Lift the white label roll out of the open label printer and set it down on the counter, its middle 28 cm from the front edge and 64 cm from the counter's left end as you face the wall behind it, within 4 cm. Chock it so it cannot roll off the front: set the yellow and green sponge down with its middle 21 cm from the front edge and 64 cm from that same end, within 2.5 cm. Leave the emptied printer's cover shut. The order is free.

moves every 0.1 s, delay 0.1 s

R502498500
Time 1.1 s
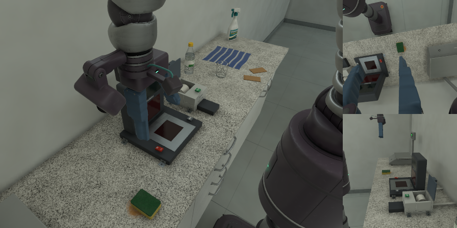C541 R483590343500600501444500417116e536486349

R503501505500500501500
R504504513501500502495
R507508525502500503500
R509512535502500504491
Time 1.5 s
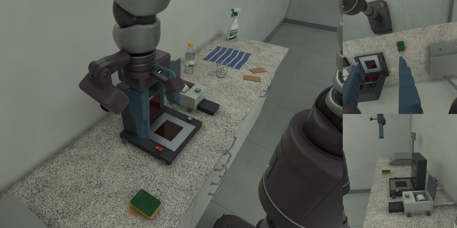C541 R484592347498600501444500417113e537486350

R510515544503500505500
R512518549504500505496
R512518551504500506500
R512519552505500506497
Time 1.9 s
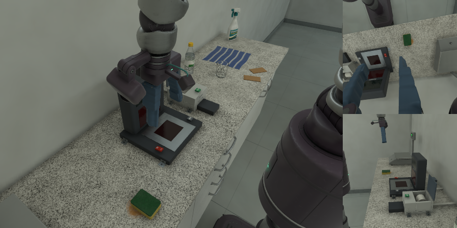C541 R488601369490599505444499417103e543487363

R512519552505501506500
R511518552505501506496
R512518552505500506500
R511518552505500506496
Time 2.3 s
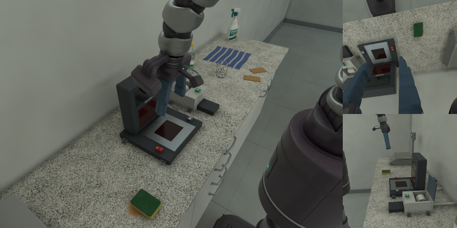C541 R492610391482598511444499417096e547491376

R512519551505500506500
R511519552505501506497
R512519553505501506500
R512519552505500506496
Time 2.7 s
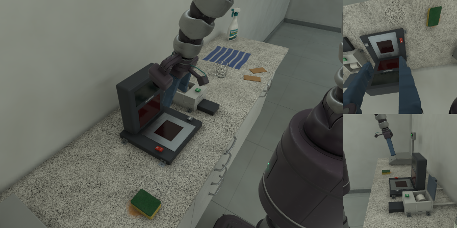C541 R496618411475596515444498417089e549495386

R511518552506500507500
R512518552506501506497
R513519552505501506500
R512519551505501506497
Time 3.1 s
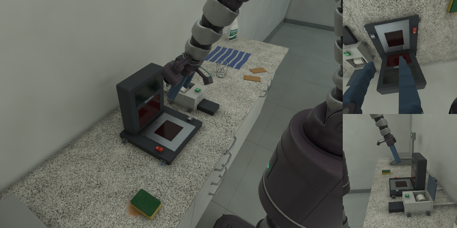C541 R501628436466592521445498417082e554505406

R512519552506501506500
R512520551506501505500
R512520551505501506500
R512519552505500506495
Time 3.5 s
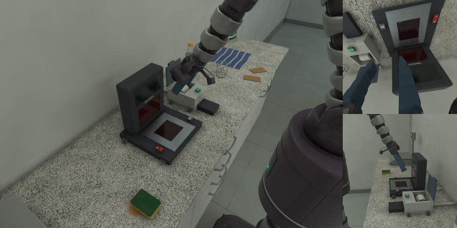C541 R505637458458587526445498417079e559515424

R513519551506501506500
R511518552506501506497
R511519552506501506500
R511519551506501506500e523535536
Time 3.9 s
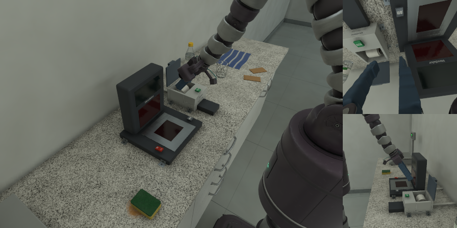C541 R509645477452582530445498417071e565525437

R511518549506501505500
R510515546505501505497
R508512536504501504500
R507508529504501503500
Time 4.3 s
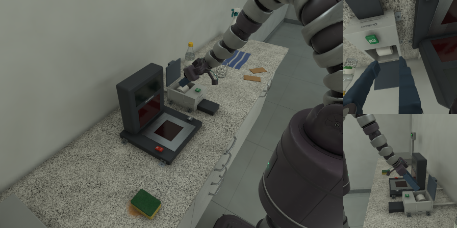C541 R513654499445576535445498417068e579543453

R504504518
hold
R501499503
R500498500501501500500
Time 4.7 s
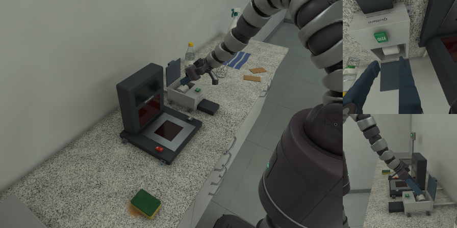C541 R514655503444575536445499417068e579545455

hold
hold
hold
hold
hold
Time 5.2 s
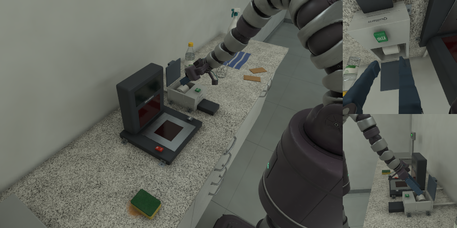C541 R514655504444574537444500417068e579545455

R501496498
hold
hold
R501499498
hold
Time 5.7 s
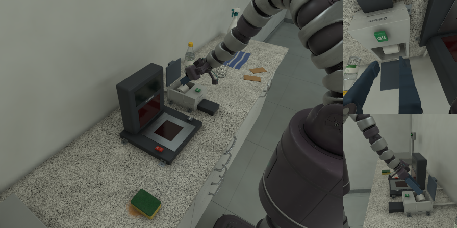C541 R514655503445574537444500417068e579545455

R500499498
R497505500
R493513502
R490521503
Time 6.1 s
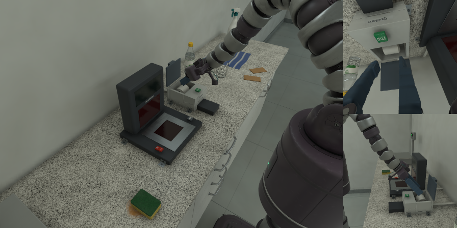C541 R513657504445575537444500417068e577548456

R488526504
R489527503
R491522503
R494518503
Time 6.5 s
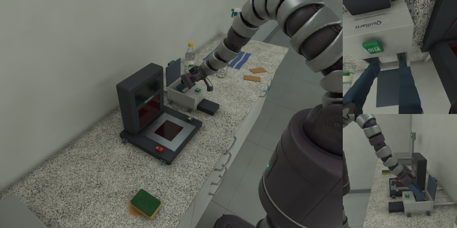C541 R508669506445575537444499417068e569558457

R497514502501501500482
R499507501
R501501501
hold
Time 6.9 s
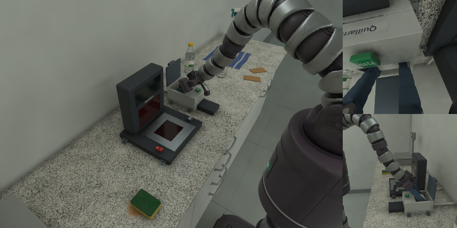C541 R507674508445574538444500417058e568563458

R501499499
hold
R500499498500500500490
hold
R500498498
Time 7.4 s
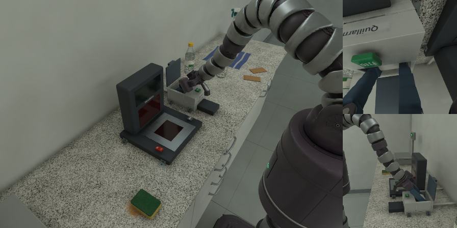C541 R507674508445574538444500417057e568563458

R500491498
R500481498
R501468497
R503459496
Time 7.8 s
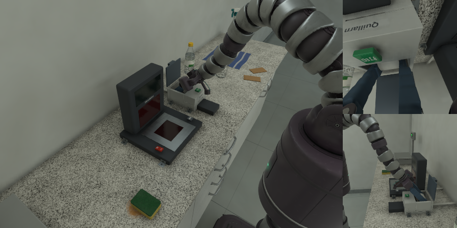C541 R508669508445574538444500417057e569557457

R508458491500500501500
R512459489
R512470487500499501500
R509479489
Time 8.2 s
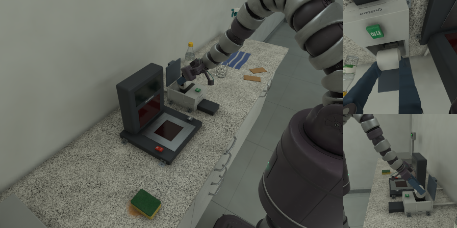C541 R511653505444573539443500418057e577543454

R505489493
Re507500499
R501498498
R501498499501500500500
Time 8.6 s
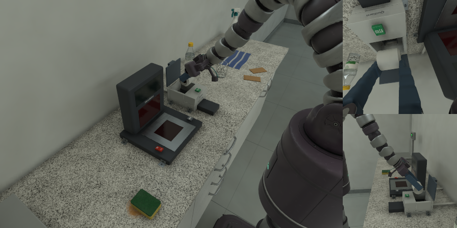C541 R513649502444574537444499417057e581541453

hold
hold
hold
hold
R498497490501500501500
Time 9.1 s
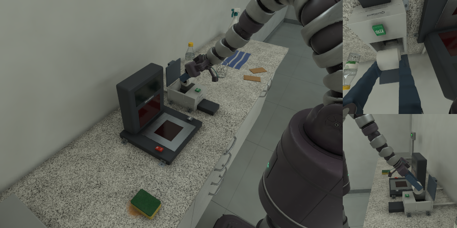C541 R513649503444573538444500417057e581541453

R495496480501500502500
R491494467502500503500e486493489
R488494459502499504500e479492483
R485496451502499504500e475498478
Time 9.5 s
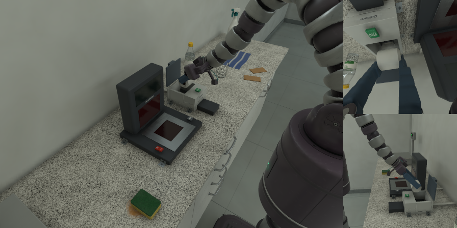C541 R511648493442571541443501418057e574538447

R481497449501499504500
R477498450501499504500
R473500450501499503500
R470500453501499502500
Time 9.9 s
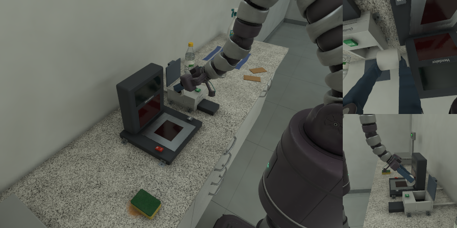C541 R503648473439566543443500418057e560538434

R469500452501499502500
R470500453501499502500
R470500455501499502500
R470501454501499502500
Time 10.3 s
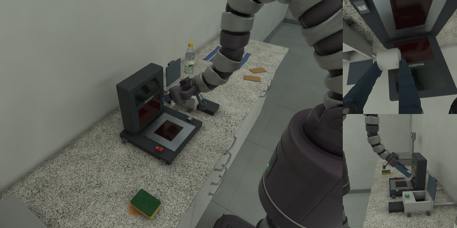C541 R491648455437564543444500417057e547540421

R470501454
R471500454501500502500
R471501453501500502500
R471503453
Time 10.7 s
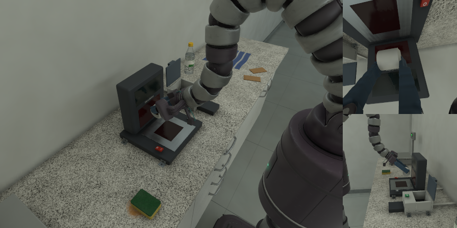C541 R478649435435562544444500417057e533542402

R472504454501499501500
R472505454501499501500
R472506455501499502500
R473507455
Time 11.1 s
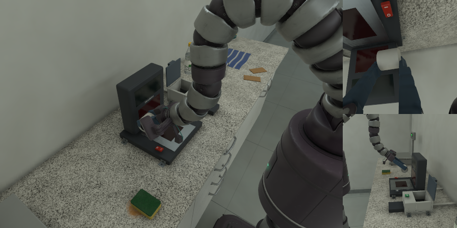C541 R465652415434561545444500417057e521546380

R475508455501499501500
R474509455
R474510455501500501500
R475509456
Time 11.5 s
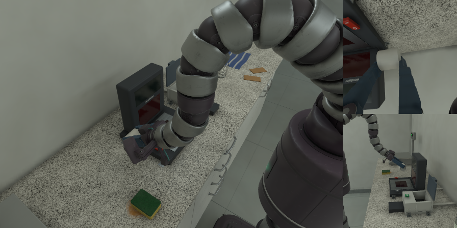C541 R452657393434559546444501417057e512554352

R475510455500499501500
R475511455
R475510456500499502500e495521472
R478514462
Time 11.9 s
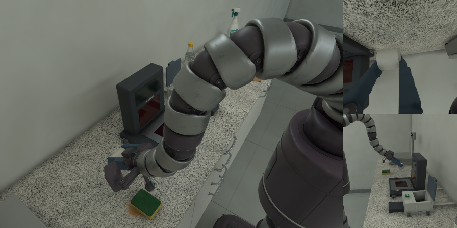C541 R442662375434558547443501418057e509560337

R483520471
R488523482500498501500
R496524495
R500520501
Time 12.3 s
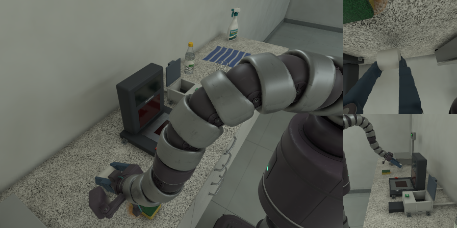C541 R433673361432558546444500417057e507574326

R502514503
R502506503
hold
R501498501
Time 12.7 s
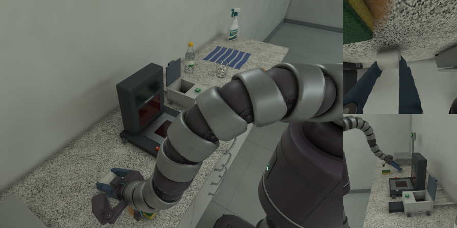C541 R433678362432558545444499417057e507578326

hold
R501498501501500500510
hold
hold
hold
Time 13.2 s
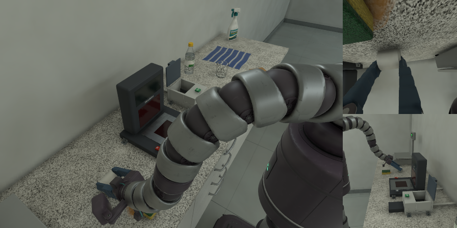C541 R433679362432557546444500417067e507578325

R502496500500501500510
R502490497
R504481492500500501507
R512472489
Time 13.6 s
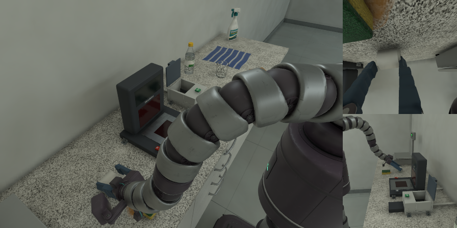C541 R433677361432557546444500417077e507577325

R523469486
R536477480
R545492476
R549500473
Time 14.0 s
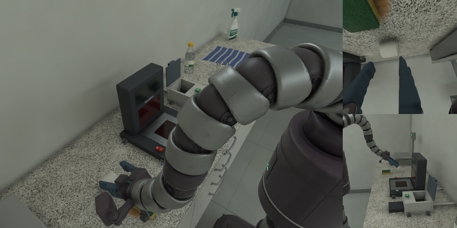C541 R442666355432557545444499417084e512565320

R551504473500501499503
R547504476501501499503
R544504480501501499500
R533503484e515504483
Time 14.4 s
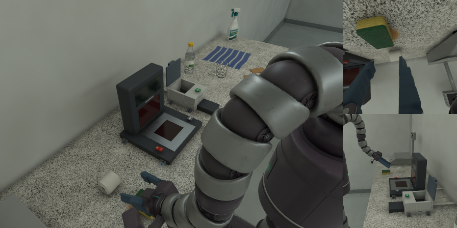C541 R465667343432557545445500417084e525564304

R524503489e510504490
R514502495
hold
R503501501
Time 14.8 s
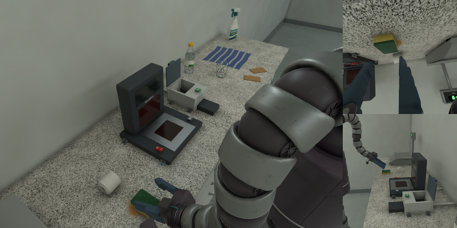C541 R473668338432557546444500417087e528565301

hold
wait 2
R501498500
R501499500
R497506502
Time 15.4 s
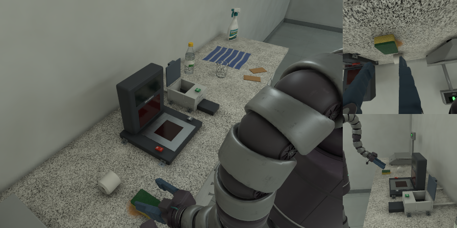C541 R473669338432558546444500417087e528565302

R493514505
R490521506
R489524506
R493522505
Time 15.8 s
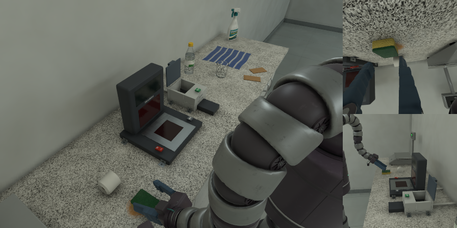C541 R469676340432557546444500417087e525575302

R498517504499499500462
R503508506
R507502509
R506499506500500500500
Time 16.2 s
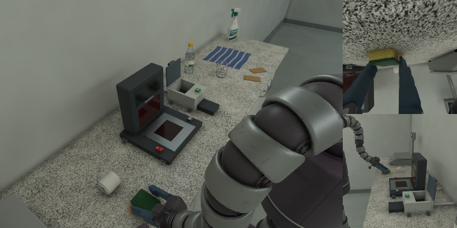C541 R468683342432557546444500417070e524580302

hold
hold
hold
hold
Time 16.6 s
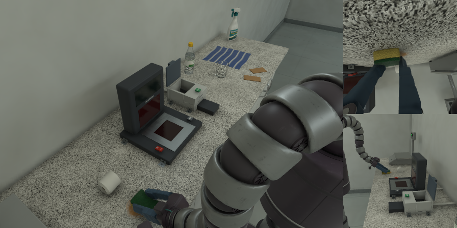C541 R469683343432557546444500417050e524580303

hold
R500492502
R498484502
R494477504
R489475505
R486480506
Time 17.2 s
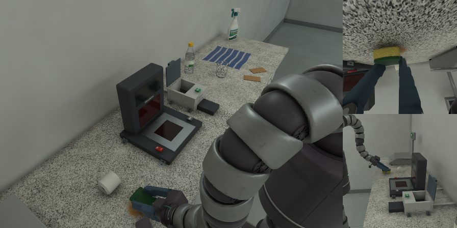C541 R468678345432558546444500417050e523574306

R488486506
R494492503
hold
R501498499500500501500
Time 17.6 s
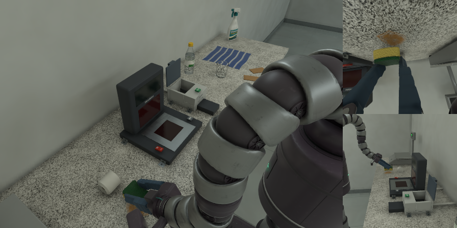C541 R462672347432558546444500417050e521568310

hold
hold
R496500503
R489502505
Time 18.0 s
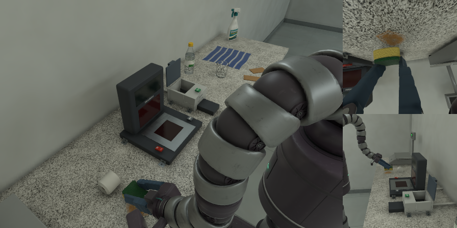C541 R462672346432557546444500417050e521569309

R482506508
R479511509
R481515509
R487517507
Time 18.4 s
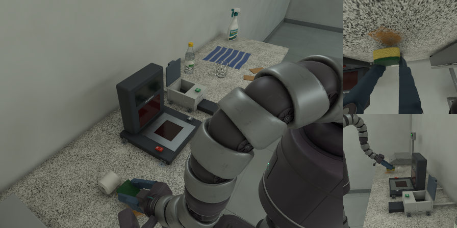C541 R453676350432557547443500417050e516575313

R493516505
R497512502499499500533
R497506497
R496501493
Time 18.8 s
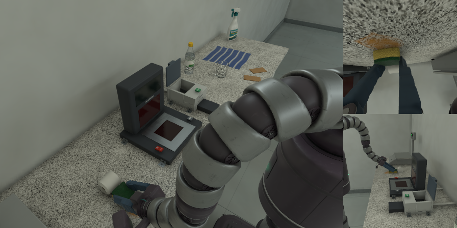C541 R450683351432557546444500417057e515580313

R498498494
R500497498
hold
hold
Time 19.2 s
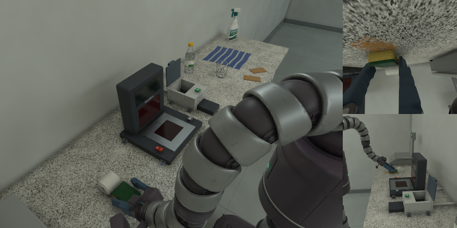C541 R449683349432558546444500417083e514581312

hold
hold
R502498502
hold
hold
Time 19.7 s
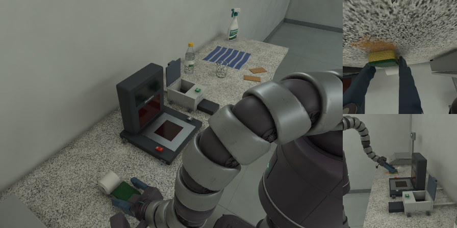C541 R449683349432558546444500417083e514581312

hold
R502490500
R502480501
R503468503
R505462507500501500497
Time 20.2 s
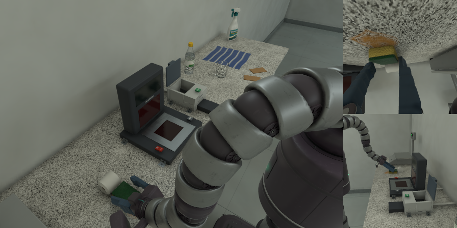C541 R449679349432557545444500417083e515577313

R507463521500501500500
R511470537500501499494
R512476548
R514481551500501500489
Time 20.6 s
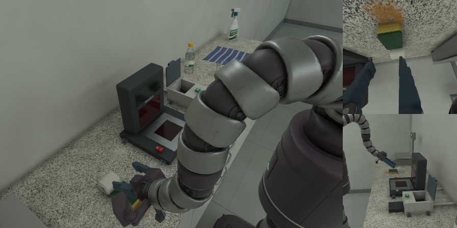C541 R452664360432558545444499417083e515559329

R513482552500501500500
R515484552500501499493
R514484551
R515484551500501499496
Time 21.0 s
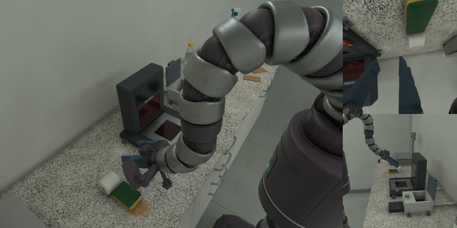C541 R457658380433559545444499417067e515553345

R515483551
R517485550500500499495
R520485549
R520484548500501500494
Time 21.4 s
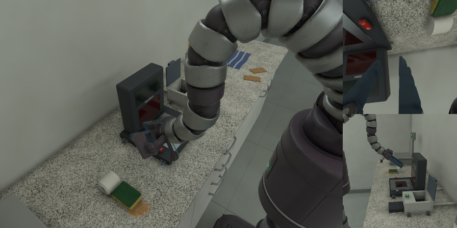C541 R464651405433560544445500417058e520544371

R522485548500501499500
R525487547499501499494
R527487547499501499500
R528487546500501499494
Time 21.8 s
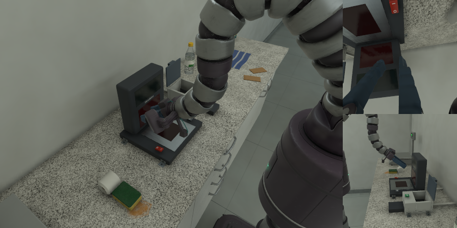C541 R474645425434562544444499417046e529538390

R528487545500501499500
R528487545500501499495e540487556
R529487545500500499500
R529487545499500499494
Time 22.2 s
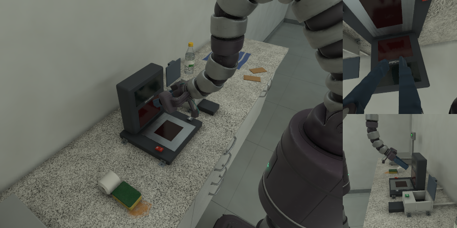C541 R484641443436563544444500417035e540534406

R529487544
R529487545499501499495e539489537
R529489544e540491536
R526488546500500499497e540493535
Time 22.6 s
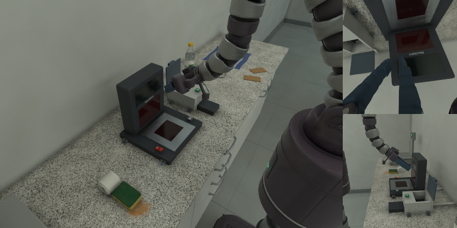C541 R496636463436564543444500417024e557528424

R520487548e537495533
R514487550e535499532
R508488550500501501500
R502486552501501502500
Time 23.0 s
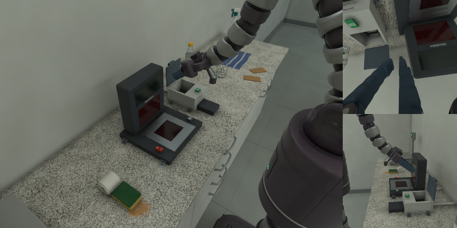C541 R505631484436565542445500417021e574526439

R499486550e516510520
R496487548502501501500
R488489546503501501500
R480492546502501501500
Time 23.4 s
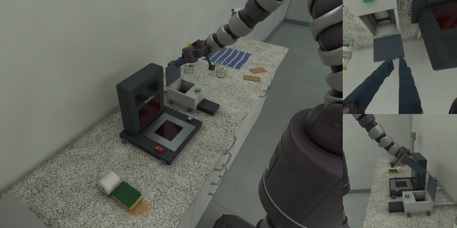C541 R504627508435563542445499417021e581531452

R468495544
R458498536
R460507524502501502500
R470518514
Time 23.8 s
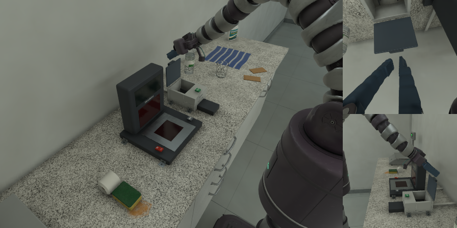C541 R494627525436564543444500417021e567535456

R484522505
R493518500
R497511496
R497504496
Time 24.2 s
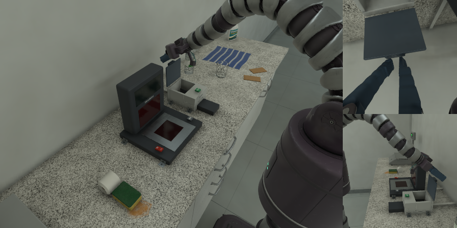C541 R487636530435562544444500417021e561546459

hold
hold
hold
hold
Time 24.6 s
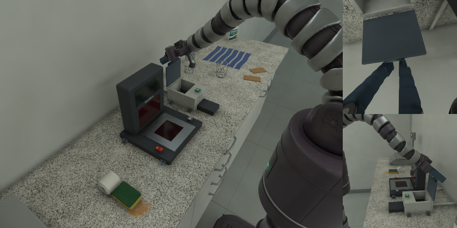C541 R486637529435561544444500417021e561548459

R500498497
R499498496
R498498496
hold
hold
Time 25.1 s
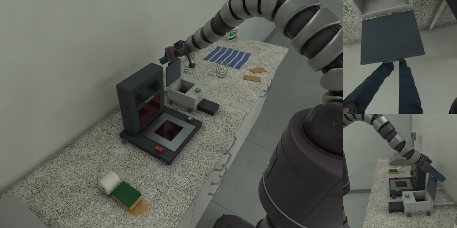C541 R486637529435562544444500417021e560547459

R502498497
R507497493
R513495489
R519494486
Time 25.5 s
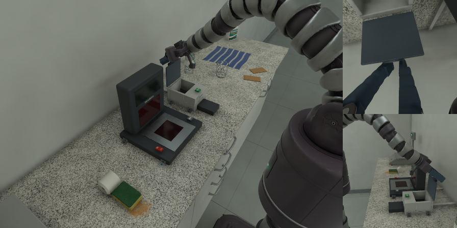C541 R487637527435561544444500417021e562546458

R523494484
R524496483
R523498483
R524501482
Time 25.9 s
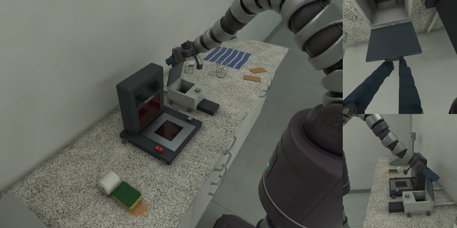C541 R495635522434561545444500417021e570542457

R525502482
R526508481
R527514481
R526518481500500499500
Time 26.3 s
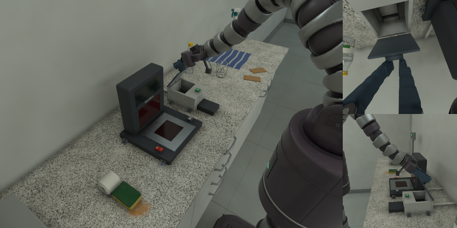C541 R507638514434561545444500417021e586544455

R523521481
R520525484
R517526488
R513524491
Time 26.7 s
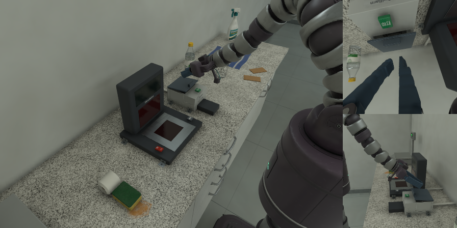C541 R515647508435561545444500417021e594551454

R508519493
R504512495
R501508497
R501510497
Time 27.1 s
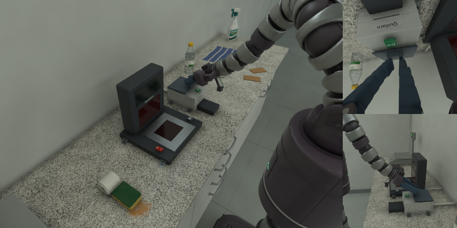C541 R519656506434561545444501417021e596558455

R500511497
R500510497
hold
hold
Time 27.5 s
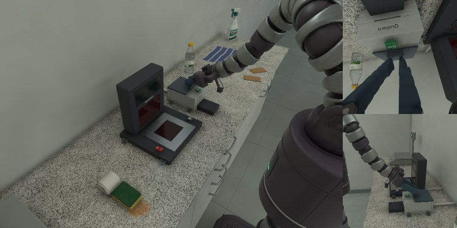C541 R519657506435560546444502417020e596559455

R500501497497500500505
R500491497497500500529e504492498
R501475500
R500459500498500501540
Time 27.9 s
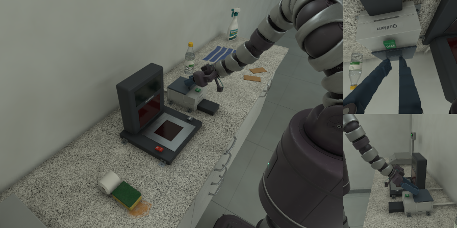C541 R519655506435562544444501417049e598555453

R501453498498500499540
R499454497498500498540
R499465496498499498539
R499475497498499498500
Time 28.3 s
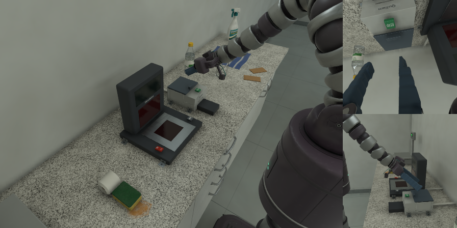C541 R519639506437564544443500418098e601544450

R500488496
R500495496500500500500
hold
hold
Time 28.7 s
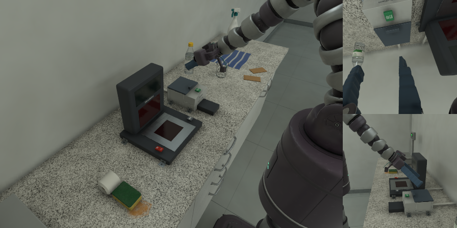C541 R520633506438566542444500417116e600537450

hold
hold
hold
hold
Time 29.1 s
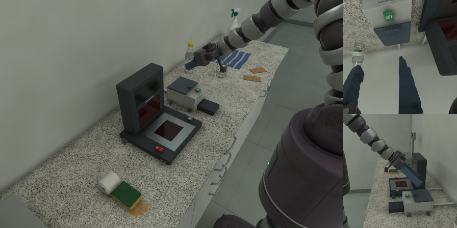C541 R519633506437566542444500417116e601537450

hold
hold
hold
hold
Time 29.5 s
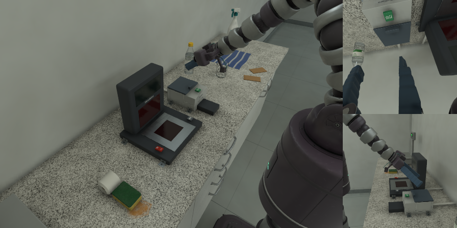C541 R519633506437566542444500417116e601537450

hold
hold
hold
hold
hold
R500498498
done
